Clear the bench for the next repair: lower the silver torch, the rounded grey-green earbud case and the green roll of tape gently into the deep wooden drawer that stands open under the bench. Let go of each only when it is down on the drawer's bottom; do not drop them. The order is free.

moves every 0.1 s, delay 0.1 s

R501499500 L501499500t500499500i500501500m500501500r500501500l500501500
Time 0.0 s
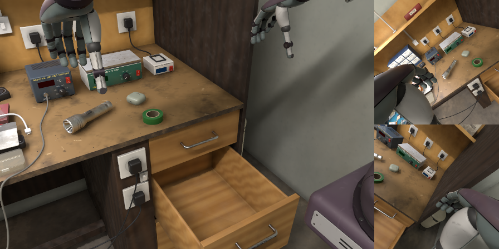C533 R557573461500600500450500586114t515476637i521609641m504609641r487610636l472611618e647471409 L457556384500600500550500413114t515524637i521391641m504391641r487390636l472389618e542470315

R508499499 L503502504t500489502i500512500m500512500r500512500l501510503
R517499498 L504507512
R532499497 L507515524t500484502i500512500m500512500r500512500l500515501
R544500496 L510523535t500493500i500510500m500510500r500505500l500507500
R547500496 L512530545t500495500i500505500m500505500r500505500
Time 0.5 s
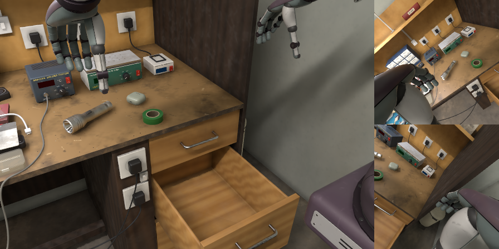C533 R562573461500600500450500586114t515476637i521609641m504609641r487610636l472611618e650470408 L458559389500600500550500413090t515510640i521404641m504404641r487403636l473404621e540471317

R543500496 L514534552t500498500i500504500m500505500r500505500l500501500
R531500496 L515537555t500491501i500504500l500502500
L515537557t500499500i500501500m500501500r500503500
L516538558t500492501i500504500m500502500
L515538558t500504499i500499500m499500500
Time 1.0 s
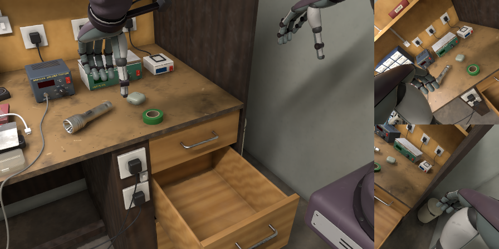C533 R576573459500600500450500586114t515476637i521609641m504609641r487610636l472611618e663469404 L463574410500600500550499414077t515503640i521411641m504410641r488409636l473407621e532473328

L516539557m499500500
L515539556t500505499m500499500
L515540556
L514541555
L513542554
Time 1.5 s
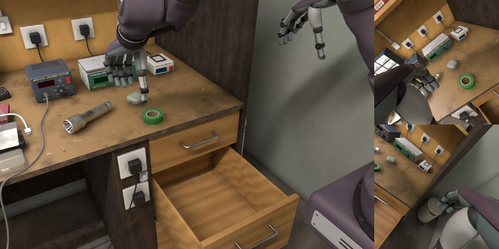C533 R576573459500600500450500587114t515476637i521609641m504609641r487610636l472611618e663469404 L469590433501600500550499413081t515506639i521410641m504410641r488410636l473407621e528479349

L513543552
L512543550
L512542546
L510537539
L508530530
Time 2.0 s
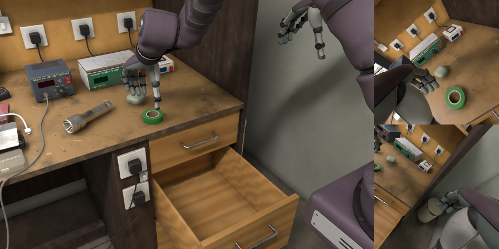C533 R576573459500600500450500587114t515476637i521609641m504609641r487610636l472611618e663469404 L474607453500600500550499413081t515506639i521410641m504410641r488410636l473407621e531490375

L506520520
hold
hold
hold
L500499500
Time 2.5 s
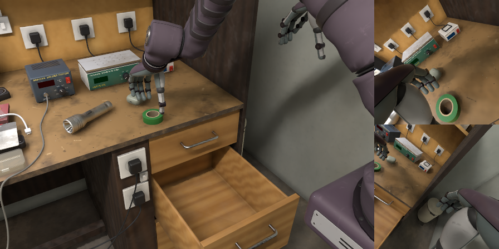C533 R576573459500600500450500586114t515476637i521609641m504609641r487610636l472611618e663469404 L476614459500600500550500413081t515506639i521410641m504410641r488410636l473407621e533497385

hold
hold
hold
R501498499 L501498499
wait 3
L500500499
L499506501
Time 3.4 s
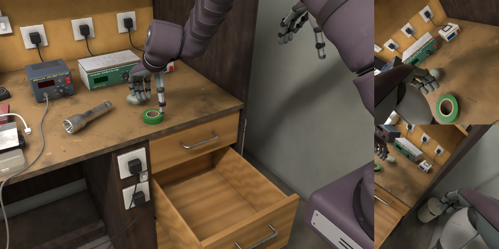C533 R576573459500600500450500587114t515476637i521609641m504609641r487610636l472611618e663469403 L476614460500600500550500413081t515506639i521410641m504410641r488410636l473407621e533497385

L498514502
L498520503
L499523502t500494500i500506500m500506500r500506500l500505500
L500523500t500488500i500512500m500512500r500512500l500512500
L500521500t500488500i500512500m500512500r500512500
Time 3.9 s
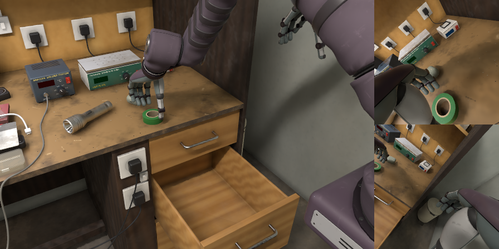C533 R576573459500600500450500587114t515476637i521609641m504609641r487610636l472611618e663469403 L475620461500600500550500413075t515503639i521413641m504413641r488413636l473410621e533501388

L500514500t500494500i500501500m500501500r500506500l500506500
Lt500497500i500501499m500500499r500504500l500505500
Lt500492500i500504499m500501499r500503500
Lt501486499i500509499m500505499
L501499499i500508499r500502500
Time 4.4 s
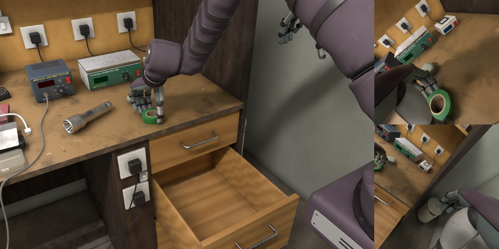C533 R576573459500600500450500586114t515476637i521609641m504609641r487610636l472611618e663469403 L475625461500600500550500413056t515492640i521422640m504420640r488424636l473422621e532504391

Lt501487499i499509499m500506500r500503500l500503500
L502495499
L503488498i499510499m500507499
L505478498t500487499r500501500l500501500
L507468498
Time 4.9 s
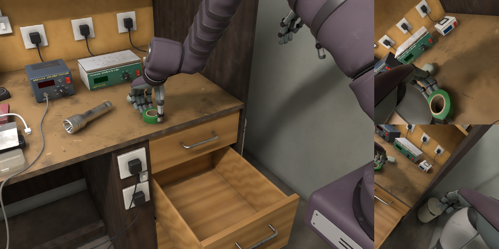C533 R576573459500600500450500587114t515476637i521609641m504609641r487610636l472611618e663469403 L476623460500600500550500413054t516491640i521423641m504422641r488427636l473425621e533504390

L508465498
L508468497
L506476498
L503486498
L502493499
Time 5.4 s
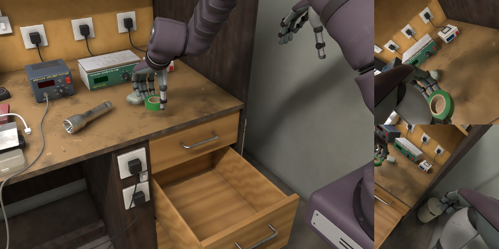C533 R576573459500600500450500587114t515476637i521609641m504609641r487610636l472611618e663469403 L478612460500600500550500413054t515491640i521423641m504422640r488428636l473425621e535496385

hold
hold
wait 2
L507497493
L515494484500502500500
L527491472500503500500
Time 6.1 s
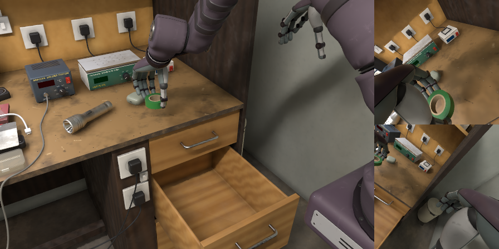C533 R576573459500600500450500586114t515476637i521609641m504609641r487610636l472611618e663469403 L479611459500600500550500413054t515491640i521423641m504422640r488428636l473425621e536494384

L537489463500505500500
L545488455500505500500t499486498m501505499
L549490451500506500500
L551497449500507500500
L550508450499508499500e524481484
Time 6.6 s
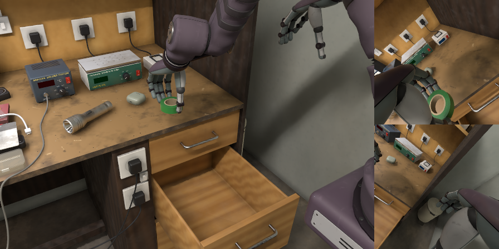C533 R576573459500600500450500586114t515476637i521609641m504609641r487610636l472611618e663469404 L493607445499600501545501411054t515491640i521423641m504422640r488427636l473425621e546484377

L546525455499509499500e517495500
L539541463499509499500e509510519
L528556474499509500500
L519565484500508500500
L511570492500507500500
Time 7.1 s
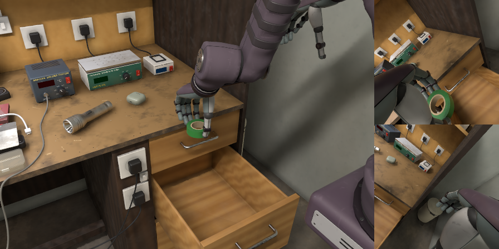C533 R576573459500600500450500586114t515476637i521609641m504609641r487610636l472611618e663469404 L510618429500600500534500406054t514491640i521423641m504422641r488427636l473425621e553482378

L507572496500507499500
L504573499e485565549
L503573500500504500500
L502574499
L501573499
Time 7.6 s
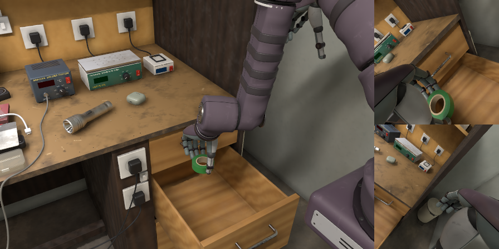C533 R576573459500600500450500587114t515476637i521609641m504609641r487610636l472611618e663469404 L513649427500600499525500403054t514491640i521423641m504422641r488427636l473425621e547511402

L501573499e489574527
L501573500501500500500e491575522
L498572504t501486499e493574517
L494570511e493571511
L486561524e492564505
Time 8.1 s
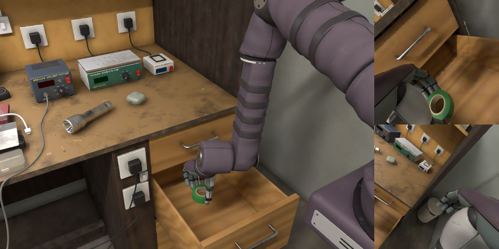C533 R576573459500600500450500586114t515476637i521609641m504609641r487610636l472611618e663468404 L512676428500600500525500403054t514491640i521423641m504422641r488427636l473425621e543534410

L479552536
L472542546
L469536552
L470536550
L473539544
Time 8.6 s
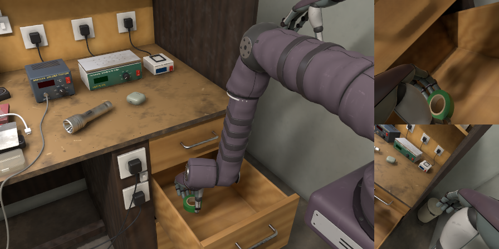C533 R576573459500600500450500587114t515476637i521609641m504609641r487610636l472611618e663469403 L504698442500600500525499403054t515491640i521423641m504422641r488427636l473425621e539557410

L480540532
L487537521
L494529511
L497521505
L499516502
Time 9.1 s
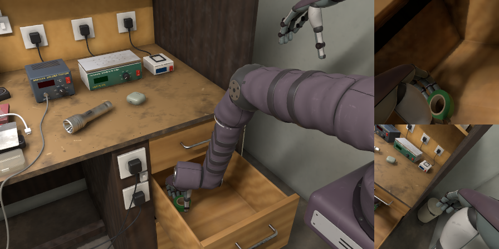C533 R576573459500600500450500587114t515476637i521609641m504609641r487610636l472611618e664469403 L497713455500600499525499403054t515491640i521423641m504422641r488427636l473425621e535576404

L499513500
hold
L500504500
hold
hold
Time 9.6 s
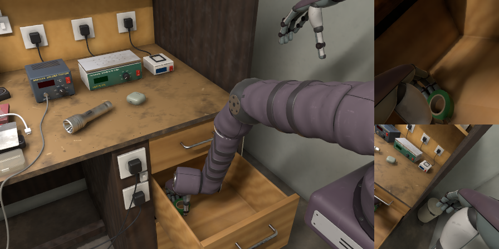C533 R576573459500600500450500586114t515476637i521609641m504609641r487610636l472611618e663469403 L496718456500600500525500403054t515492640i521423641m504422640r488427636l473425621e535582403

hold
Lt502485499m500505499
L501501498t501493500i500504500m500503500
L501498498t499500500i500501500m500501500
L501497498t500502500i500498500m500498500r500498500l500498500
R501499499 Lt500504500i500496500m500496500r500495500l500495500e503499502
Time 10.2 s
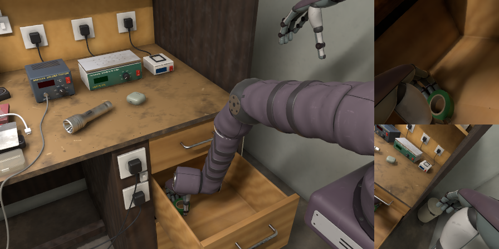C533 R576573459500600500450500587114t515476637i521609641m504609641r487610636l472611618e663469404 L496718456500600500525500403056t515493640i521423641m504422641r488427636l473425621e535582403

Lt500510500i500491500m500491500r500486500l500487500
Li500492500l500488500
Lt500506500i500496500m500497500
Lt500501500
L501497499t500499500
L502489498
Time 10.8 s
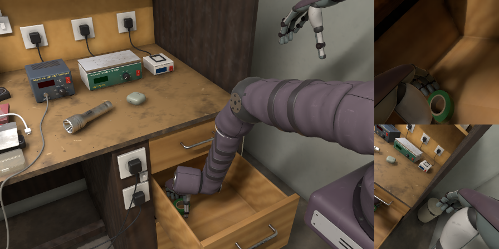C533 R576573459500600500450500586114t515476637i521609641m504609641r487610636l472611618e664469403 L496717455500600500525500403074t515503640i521414641m504414641r488413636l473411621e536581403

L503478495t501500500i500499500m500499500l500499500
L507463489t500501500
L512453480
L520452467
L527456455e513446513
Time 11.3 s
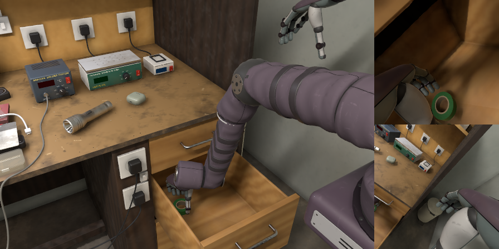C533 R576573459500600500450500587114t515476637i521609641m504609641r487610636l472611618e664469403 L498708453500600501525501403074t515503640i521414641m504413641r488413636l473410621e536570407

L531460447
L532461445
L528454450499498499500
L523445459499496499500e512444500
L514435472499493499500e513436496
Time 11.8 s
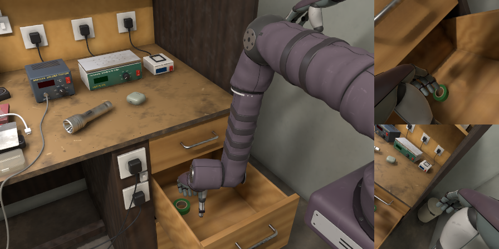C533 R576573459500600500450500586114t515476637i521609641m504609641r487610636l472611618e664469403 L509691434499600501525501403074t515503640i521413641m504413641r488413636l473410621e541549411

L508430483499492499500e514431491
L502426491500491500500e514428485
L500425495500490500500e515427479
L499424496500490500500e517426474
L498424497499490499500e518427468
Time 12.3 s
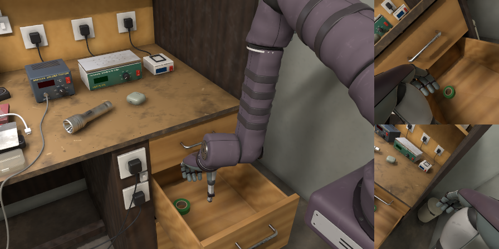C533 R576573459500600500450500587114t515476637i521609641m504609641r487610636l472611618e663469403 L512664426499600501535501406074t515503640i521413641m504413641r488413636l473410621e547522407

L498424497499491499500e520429462
L498425498499491499500
L497425499500490500500
L494425502500490500500
L489428509500489500500
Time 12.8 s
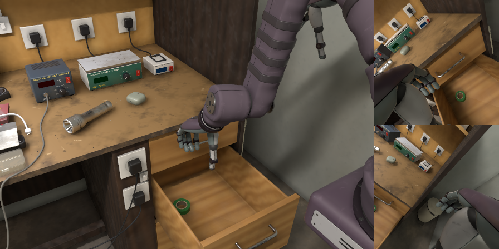C533 R576573459500600500450500587114t515476637i521609641m504609641r487610636l472611618e663469403 L511633426500600500548501412074t515503640i521413641m504413641r488413636l473410621e555494392

L482433518500488499500
L472444530500487500500
L464455541499487500500
L458470549499488500500
L455483554500489500500
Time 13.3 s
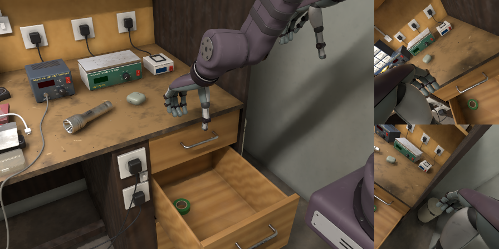C533 R576573459500600500450500586114t515476637i521609641m504609641r487610636l472611618e663469404 L503609434500600500562500421074t515503640i521413641m504413641r488413636l473410621e562481379

L453493556500490500500
L453499557500491501500
L453502557500491501500
L453503557501491501500
L453503557501490501500
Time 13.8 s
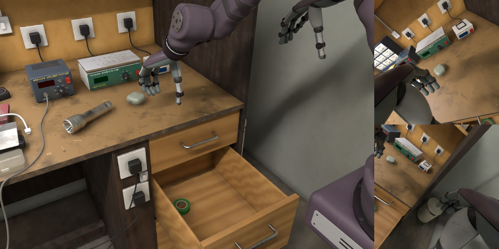C533 R576573459500600500450500587114t515476637i521609641m504609641r487610636l472611618e664469403 L484605456500600499572499431074t515503640i521413641m504413641r488413636l473410621e557493392

L454504557501490501500
L456509554501491501500
L461515549501491500500
L469519538501493500500
L478520526501494501500
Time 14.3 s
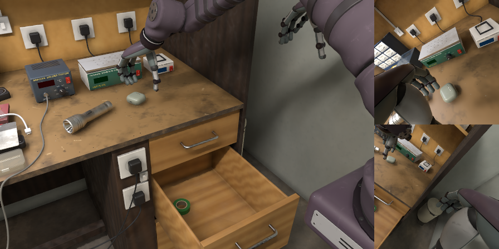C533 R576573459500600500450500587114t515476637i521609641m504609641r487610636l472611618e664469403 L466608479500600499581499441074t515503640i521413641m504413641r488413636l473410621e547515404

L488514515
hold
hold
hold
hold
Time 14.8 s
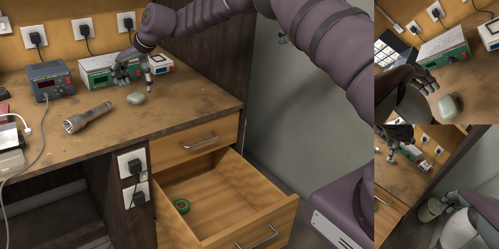C533 R576573459500600500450500587114t515476637i521609641m504609641r487610636l472611618e664469403 L461613486500600500584500445074t515503640i521413641m504413641r488413636l473410621e542528408

L498507500
L496514502
L496521502
L496524502t500494500i500506500m500506500r500506500l500505500
L499523501t500488500i500512500m500512500r500512500l500511500
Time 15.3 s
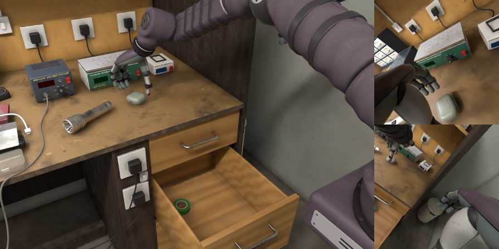C533 R576573459500600500450500587114t515476637i521609641m504609641r487610636l472611618e664469403 L460617487500600500584500445074t515503640i521413641m504413641r488413636l473410621e541532408

L499521500i500512500m500512500r500512500l500511500
L500514499t500491500i500505500m500506500r500505500l500510500
L500507499t500495500i500505500m500505500r500504500l500505500
Lt500502500i500502500m500501500r500504500l500505500
Lt500497500i500505499m500502499
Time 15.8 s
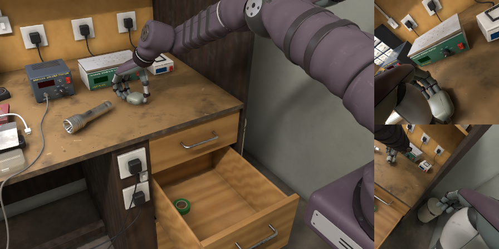C533 R576573459500600500450500587114t515476637i521609641m504609641r487610636l472611618e664469403 L459624487500600500584500445052t515492640i521424641m504425641r488425636l473424621e540537409

Lt501492499i500506498m500502498
Lm500502499
L502495498t501487499i499509499m500506500r500505500l500504500
L503488498
L505478497i499510499m500507499l500504500
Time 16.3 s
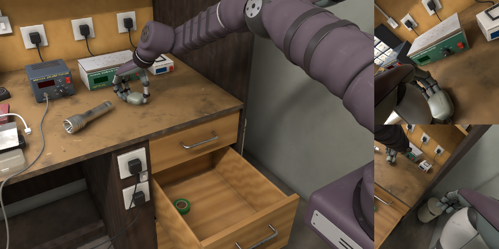C533 R576573459500600500450500587114t515476637i521609641m504609641r487610636l472611618e664469403 L459625487500600500584500445051t515492640i521426640m504426640r488430636l473428621e540537409

L507468496t500487499
L507465495i500509498
L507468496
L505477496
L504486498
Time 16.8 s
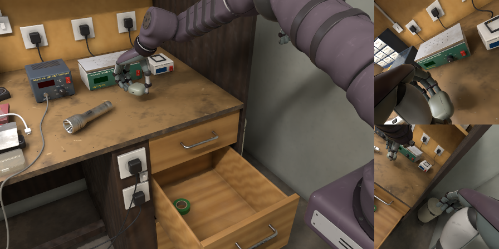C533 R576573459500600500450500587114t515476637i521609641m504609641r487610636l472611618e664469403 L461614486499600500584501445050t516493640i521427641m504427641r488433636l473431621e543528408

L502493498
hold
hold
Lt499487498m500505499
L502499498
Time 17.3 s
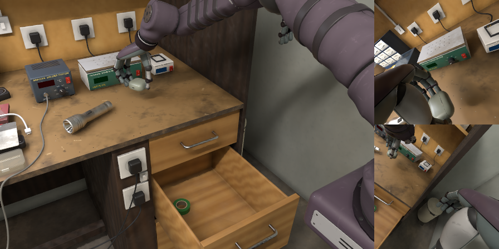C533 R576573459500600500450500587114t515476637i521609641m504609641r487610636l472611618e664469403 L462611486500600500584500445050t516493640i521427641m504427641r488433636l473431621e544525407

L508498493500504500500
L517496485500508500500
L530494474500513500500
L542492464500518500500
L550491456500521499500
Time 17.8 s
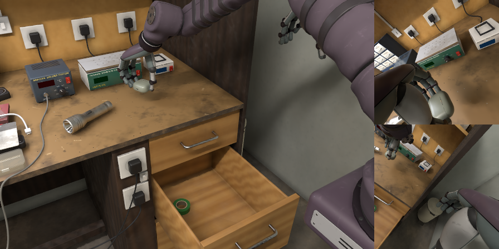C533 R576573459500600500450500586114t515476637i521609641m504609641r487610636l472611618e664469403 L468610481499600500578500438050t515492640i521427641m504427641r487432636l473431621e546518405

L555491452500524499500
L557491450500525499500
L558491450500525500500
L558490450500525500500
L558491450499525499500
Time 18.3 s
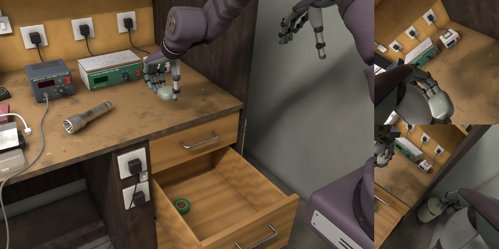C533 R576573459500600500450500586114t515476637i521609641m504609641r487610636l472611618e664469403 L491606460499600501551501414050t515492640i521427641m504427641r487432636l473432621e549490385

L557494451499526499500
L555498453499526499500
L550505458499526499500t498488498r500502499
L545512463500526499500
L539522469500526499500e469501477
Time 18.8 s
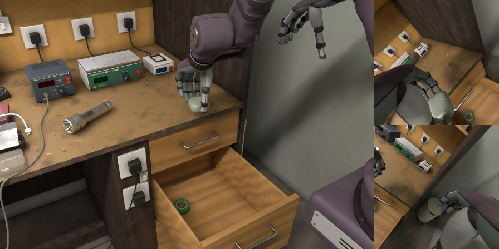C533 R576573459500600500450500586114t515476637i521609641m504609641r487610636l472611618e663469403 L510606443499600500522500402050t515492640i521427641m504427641r487432636l473432621e544480369

L533531475500526499500
L528542482500526499500
L522552488500526499500
L517561493500526499500
L512568498500526499500
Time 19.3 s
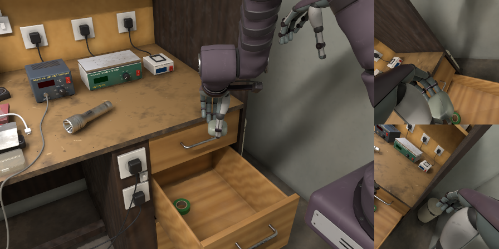C533 R576573459500600500450500586114t515476637i521609641m504609641r487610636l472611618e663468404 L522621435499600500486500401050t514492640i521427641m504427641r487432636l473432621e531484366

L508573501501524499500
L506575502501521499500
L504576501501514499500
L502577501
L499576503e492567538
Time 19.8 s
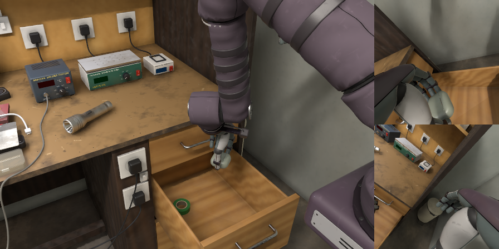C533 R576573459500600500450500587114t515476637i521609641m504609641r487610636l472611618e663468404 L525650435500600500458500409050t514492640i521427641m504427641r487432636l473432621e516506378

L495575506
L491573513
L487570520
L483567527
L481564532
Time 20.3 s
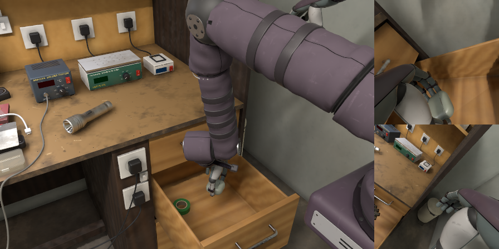C533 R576573459500600500450500587114t515476637i521609641m504609641r487610636l472611618e664469403 L522680440501600500457500410050t514492640i521427641m504427641r487432636l473432621e512533390

L481564532
L482564530
L485561522501500501500e502578492
L489555515
L493543509
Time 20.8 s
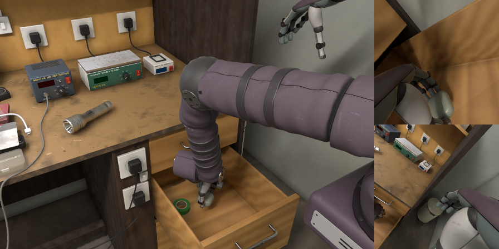C533 R576573459500600500450500586114t515476637i521609641m504609641r487610636l472611618e664469403 L516705451501600499456500410050t514492640i521427641m504427641r487432636l473432621e509564389

L496531505
L498521502t500488499
L499515500
L500510500
hold
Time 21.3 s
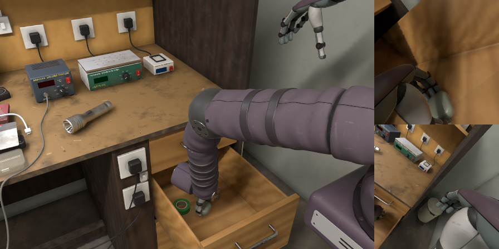C533 R576573459500600500450500587114t515476637i521609641m504609641r487610636l472611618e664469403 L515717453500600500457500410050t515492640i521428641m504427641r487432636l473432621e513580388

hold
hold
hold
L501499498t500493499i500504499m500502499r500501500
L501497498t499500500i500500501m500500501r500499500
Lt500502500i500498500m500498500r500498500l500498500
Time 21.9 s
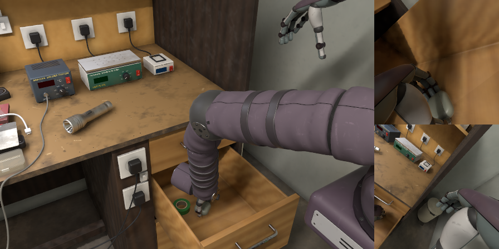C533 R576573459500600500450500587114t515476637i521609641m504609641r487610636l472611618e663469404 L514717453500600500457500410050t515493640i521427641m504427640r487433636l473432621e513581388

L501497499t500505500i500496500m500496500r500496500l500495500
Lt500510499i500489499m500489499r500486500l500483500
Li500488499m500489499r500485500l500483500
Lt500504500i500492500m500493500r500487500l500486499
Li500498500
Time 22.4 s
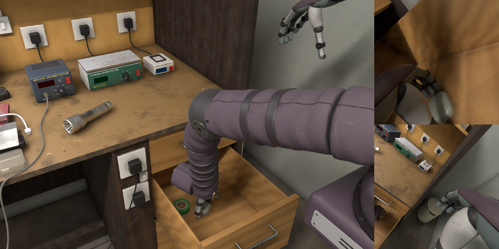C533 R576573459500600500450500587114t515476637i521609641m504609641r487610636l472611618e664469403 L515717453500600500457500410072t515503639i521415640m504416640r487418636l473415621e513580388

L500493499t500498500l500498500
L500483498
L502468496t500494500i500505500m500505500r500505500l500506500
L505453493t500495500l500505500
L509442486i500505500m500505500r500505500l500504500
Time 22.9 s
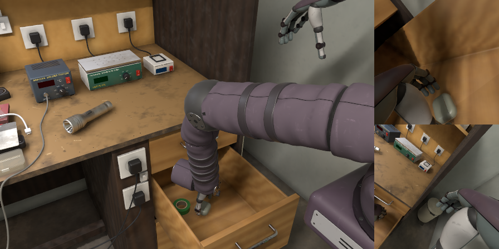C533 R576573459500600500450500586114t515476637i521609641m504609641r487610636l472611618e664469403 L515711453500600501457500410066t515499640i521417641m504417641r487417636l473414621e511576388

L514436478t500497500i500505500m500505500r500505500l500505500
L519435470
L522436465t500498500i500503500
L521435464499499500500t500498500
L517433466499498500500t500499500i500502500m500501500
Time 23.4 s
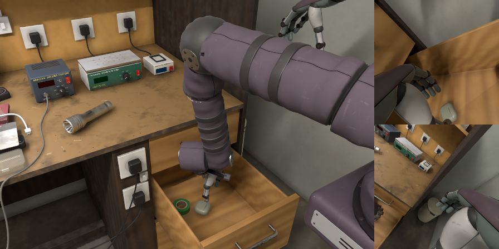C533 R576573459500600500450500587114t515476637i521609641m504609641r487610636l472611618e663469403 L521684442500600501457501410055t515494640i521423641m504423641r487423636l473420621e510541390

L511430471499494500500t500494500i500504500m500502500
L504428477499489499500t500499500i500501500m500501500
L499426483499484499500i500499500m500499500
L494425487499482499500m500499500
L492425490499481500500
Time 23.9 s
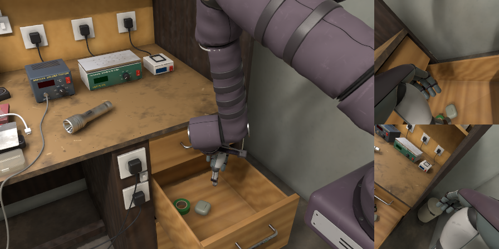C533 R576573459500600500450500586114t515476637i521609641m504609641r487610636l472611618e663469404 L523658433500600501468501405052t515492640i521425641m504424641r487423636l473421621e515517385

L490425492499480500500
L489425493499480500500
L487425494499480500500
L482426495500479500500
L475429498500478500500
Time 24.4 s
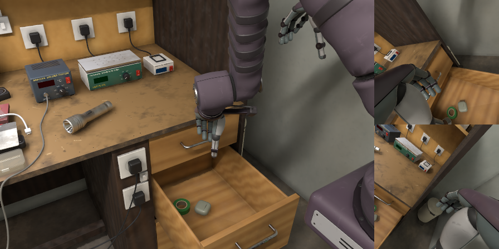C533 R576573459500600500450500586114t515476637i521609641m504609641r487610636l472611618e663469404 L518629430499600500495500400053t515492640i521424641m504424641r487423636l473421621e525491372

L464437503500476500500
L453447508500475499500
L442460513500475499500
L435473517500476500500
L430484519500478501500
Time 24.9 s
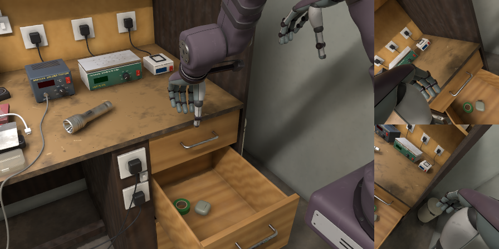C533 R576573459500600500450500587114t515476637i521609641m504609641r487610636l472611618e663469404 L501607433501600500528500404053t515492640i521424641m504424641r487423636l473421621e536479360

L429493521500479501500
L428498521500480501500
L428501521500481501500
L428502522500481501500
L428502522500481501500
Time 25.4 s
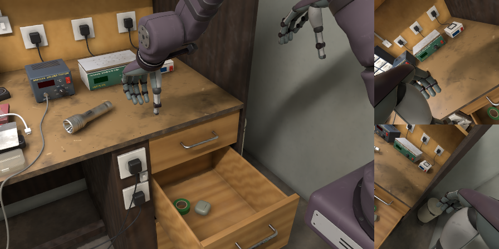C533 R576573459500600500450500587114t515476637i521609641m504609641r487610636l472611618e663469404 L473605442500600500554500416053t515492640i521424641m504424641r487423636l473421621e534485371

L429502522500481501500
L428502521500480501500
L430503521501481501500
L433504521501482501500
L442506518501485501500
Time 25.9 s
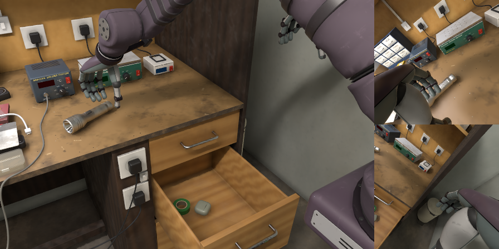C533 R576573459500600500450500587114t515476637i521609641m504609641r487610636l472611618e664469403 L444606451501600500575499433053t515492640i521424641m504424641r487423636l473421621e527502385

L455508514500487501500
L470507509500491501500
L484504505500494501500
L493501502
hold
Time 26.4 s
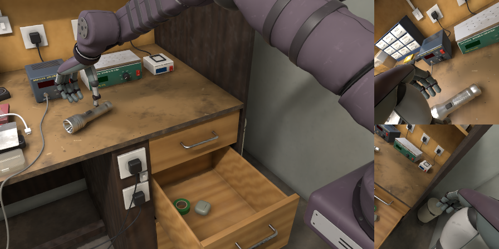C533 R576573459500600500450500587114t515476637i521609641m504609641r487610636l472611618e664469403 L429609456501600500584499445053t515492640i521424641m504424641r487423636l473421621e521520392

hold
hold
L499506501
L498513502
L497520502
L497522502
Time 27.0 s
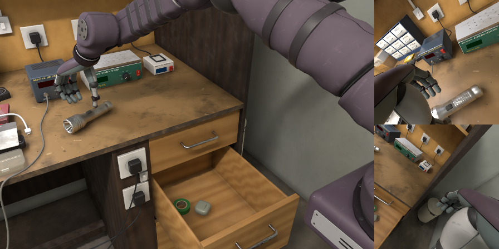C533 R576573459500600500450500587114t515476637i521609641m504609641r487610636l472611618e664469403 L428611456500600500584500446053t515492640i521424641m504424641r487423636l473421621e520522393

L498523500
L499523500t500494500i500506500m500506500r500506500l500506500
L500521500t500488500i500512500m500512500r500512500l500512500
L501519499i500512500m500512500r500512500l500512500
L501513499i500512500m500512500r500512500l500512500
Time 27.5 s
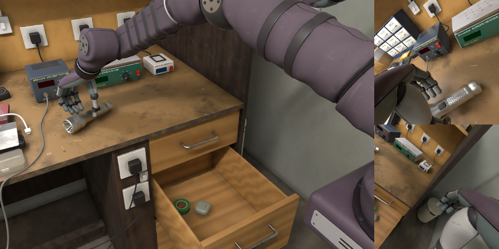C533 R576573459500600500450500587114t515476637i521609641m504609641r487610636l472611618e664469403 L427620457500600500584500445042t515487640i521430641m504429641r487429636l473426621e518529394

Lt500497500i500505500m500505500r501500500l500505500
Lt500503500i500501500m500500499r500501499l500506500
Lt501495499i500502499m500500499r500502499
Lt501488497i499506497m500502498r500502499
Lt501485497i499509497m500506499
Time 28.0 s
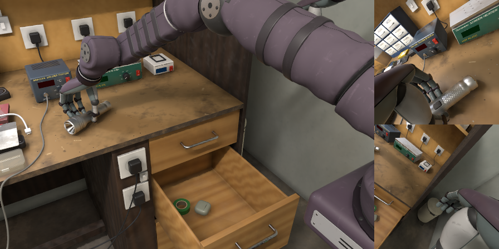C533 R576573459500600500450500587114t515476637i521609641m504609641r487610636l472611618e664469403 L427624457500600500584500445028t515482640i521439641m504438640r487436636l473439621e518531395

L501494499t500488498r500501500l500503500
L503487499t500490498l500501500
L505478498t500489498i500509498
L508470498t500487498r500501500l500501500
L509467498t500488498
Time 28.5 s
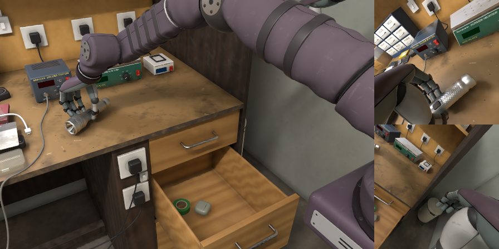C533 R576573459500600500450500587114t515476637i521609641m504609641r487610636l472611618e664469403 L428621457500600500584500446023t515479639i521440640m504441640r487438636l473441621e519529394

L508469498t501486497i499509497m501504498r500502500
L506477498t501484496i499510496m501505498
L504486498t501482496i499511496l500501500
Lr500502499
Lm500505498
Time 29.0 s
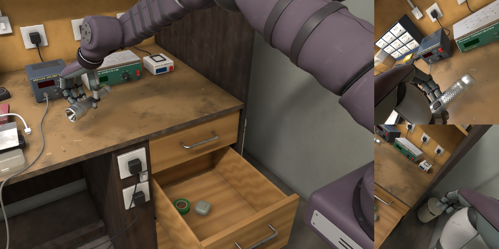C533 R576573459500600500450500586114t515476637i521609641m504609641r487610636l472611618e664469403 L430611456500600500584500446023t516479639i521440641m504441640r487439636l473441621e522520393

Ll500502499
hold
hold
hold
L510497496500502500500l500499500
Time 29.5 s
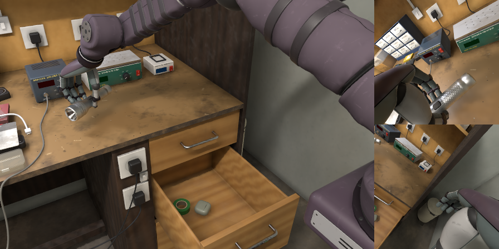C533 R576573459500600500450500586114t515476637i521609641m504609641r487610636l472611618e664469403 L430611456500600500584500445023t516479640i521440641m504441640r487440635l473443620e522520393

L521496492500504500500
L536493486500507500500
L549492482500510500500
L559491478500512500500
L565491475500514500500
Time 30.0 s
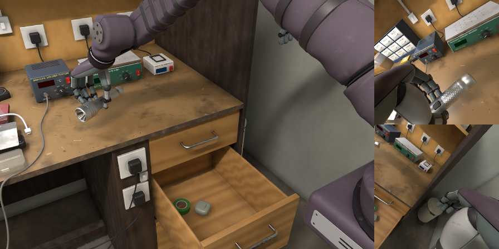C533 R576573459500600500450500587114t515476637i521609641m504609641r487610636l472611618e664469403 L441610452500600500579500439022t516479639i521440641m504441640r487440635l472442620e526510391

L568491474500514500500
L569491473500514499500
L570491473500514499500
L570491473499514499500
L570491473499515499500
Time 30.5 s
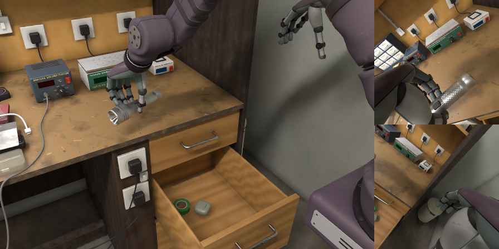C533 R576573459500600500450500586114t515476637i521609641m504609641r487610636l472611618e663469403 L468606441499600501566501425022t516479639i521440641m504441640r487440635l472442620e537491380

L569493474499515499500t499482495m500506497r500500501
L569499474499516499500
L568508476500517500500
L564522479500518500500t500483496r500502499
L558535484500519499500e495504503
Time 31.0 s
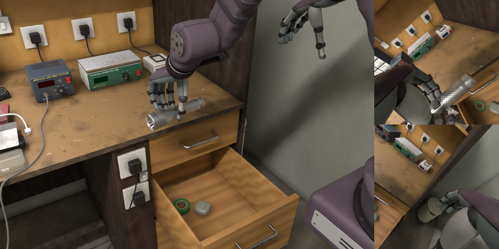C533 R576573459500600500450500586114t515476637i521609641m504609641r487610636l472611618e663469404 L495606431499600500548501412022t515478639i521441641m504441640r487440636l472441620e545479369

L547549489499519499500e485517519
L537558495499518499500
L526565500500516499500
L518569503501515499500
L513571504501513499500
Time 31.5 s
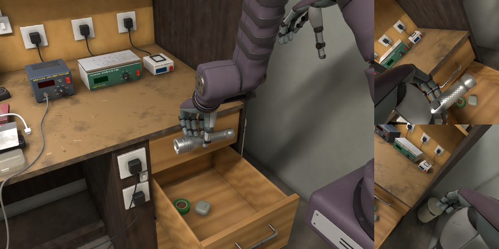C533 R576573459500600500450500586114t515476637i521609641m504609641r487610636l472611618e663469404 L511627428499600499525499403022t515479639i521441641m504441640r487440635l472441620e540485376

L510572504501512500500
L507572502
L504572501e485568539
L501572500e488570535
L500573500e490572530
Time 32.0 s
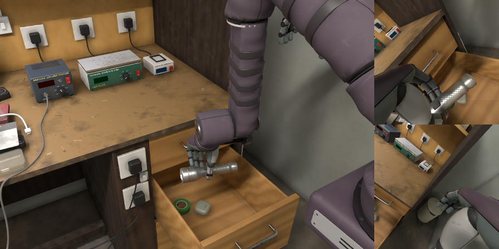C533 R576573459500600500450500587114t515476637i521609641m504609641r487610636l472611618e663469403 L514657430500600500513500401022t515479639i521441641m504441640r487440635l472441620e531509393

L499573501500500500500e491573524
L498572503e493574519
L497572505e496573515
L497571505
L497570504
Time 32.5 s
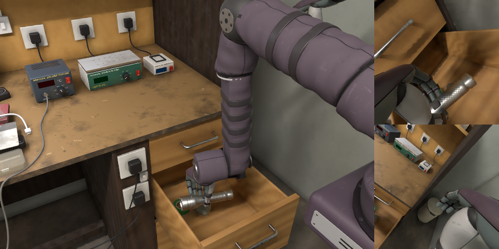C533 R576573459500600500450500587114t515476637i521609641m504609641r487610636l472611618e664469403 L514686431500600499513499401022t515479639i521441641m504441640r487440635l472441620e528537403

L498567504
L499557503
L499546502
L499532501
L500522500
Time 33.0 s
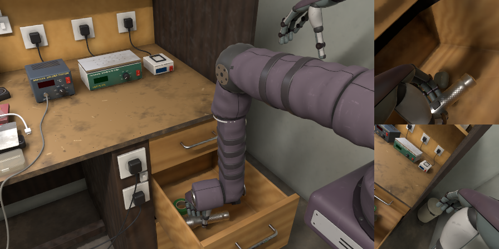C533 R576573459500600500450500587114t515476637i521609641m504609641r487610636l472611618e664469403 L513711432500600499513499401022t515479639i521441641m504441640r487440635l472441620e527563403

L500515500
L501512500
L500508500t501483496m500507496r500500501
hold
hold
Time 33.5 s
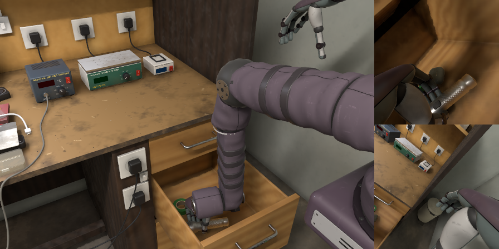C533 R576573459500600500450500587114t515476637i521609641m504609641r487610636l472611618e664469403 L513717433500600500513500401022t515479639i521441640m504442639r487441636l472441620e527571402

Lm501506498r500501500
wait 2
L500499499t500491499i500505499m500503499
L500497499t499500500i500501500m499500500r500499500
Lt500502500i500498500m499498500r500497500l500498500
Lt500504500i500496500m500496500r500495500l500496500
L500498499t500508500i500489500m500489500r500486500l500487500
Lt500508500i500489500m501489501r500488500l500486500
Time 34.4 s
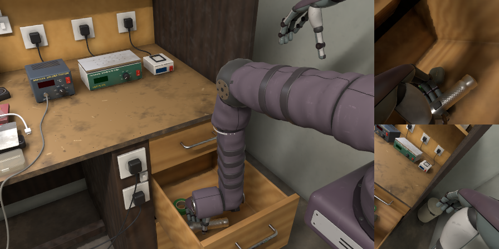C533 R576573459500600500450500587114t515476637i521609641m504609641r487610636l472611618e663469403 L513716433500600500513500401027t516482640i521438641m503440639r488439636l472439620e527571402

Lt500504500i500493500r500493500
hold
L501494499t500499500
L501485499
L501472499
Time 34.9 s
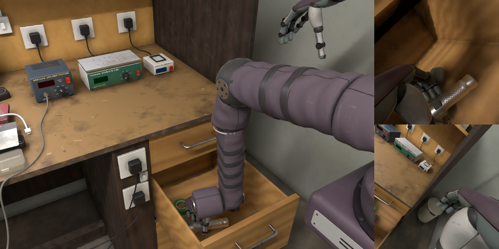C533 R576573459500600500450500586114t515476637i521609641m504609641r487610636l472611618e663469403 L513716432500600500513500401044t515488640i521428641m504429640r487428636l472426620e527570402

L501457498
L502445497e500447506
L504437494e501438503
L505433492e503434500
L506431490e503431495
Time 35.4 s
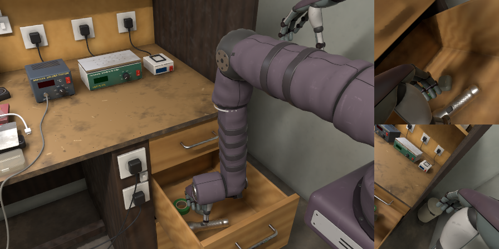C533 R576573459500600500450500587114t515476637i521609641m504609641r487610636l472611618e663469403 L513699432500600500513500401044t515488640i521429641m504429640r487428636l472426620e527554404

L506431489e504433491
L506431490e506432487
L505430491e508432482
L505430493e509432477
L504430494e510432472
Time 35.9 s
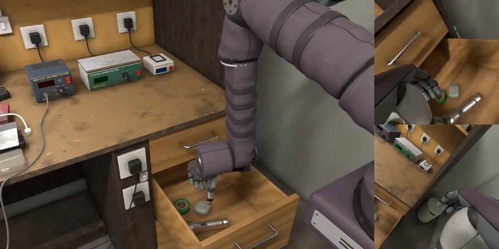C533 R576573459500600500450500586114t515476637i521609641m504609641r487610636l472611618e663469403 L515672428499600500513500401044t515488640i521429641m504429640r487428636l472426620e529526401

L503429495e511433467
L502429496e512435462
L503429496e513437456
L503432496e514442453
L503435496e514448451
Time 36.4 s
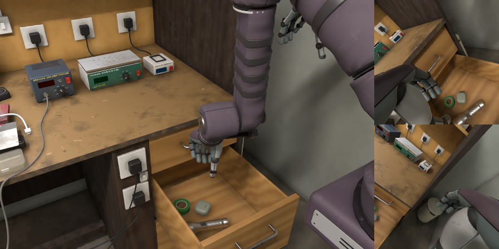C533 R576573459500600500450500586114t515476637i521609641m504609641r487610636l472611618e663468404 L516644426499600500513500401044t515488640i521429641m504429640r487428636l472426620e533500387

L502444497e512458454
L502455498e510468462
L501470498e506480473
L501483498e503489485
Le501496493
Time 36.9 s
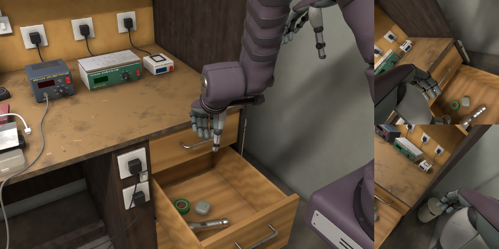C533 R576573459500600500450500587114t515476637i521609641m504609641r487610636l472611618e663469404 L517623425500600500513500401044t515488640i521429641m504429640r487428636l472426620e538483371

hold
hold
hold
hold
hold
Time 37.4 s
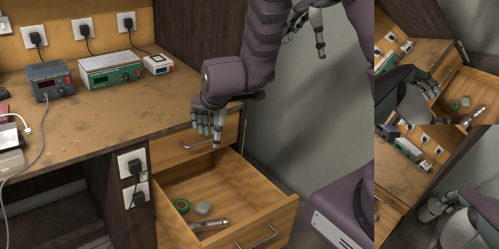C533 R576573459500600500450500587114t515476637i521609641m504609641r487610636l472611618e663469403 L517621425500600500513500401044t515488640i521429641m504429640r487428636l472426620e538482369

hold
hold
hold
hold
hold
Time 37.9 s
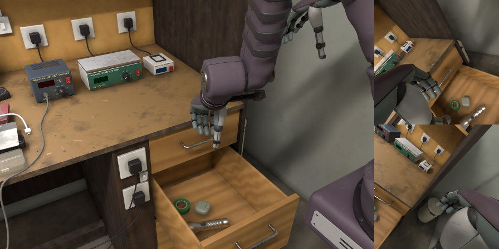C533 R576573459500600500450500586114t515476637i521609641m504609641r487610636l472611618e663469403 L517621425500600500513500401044t515488640i521429641m504429640r487428636l472426620e538482369

done
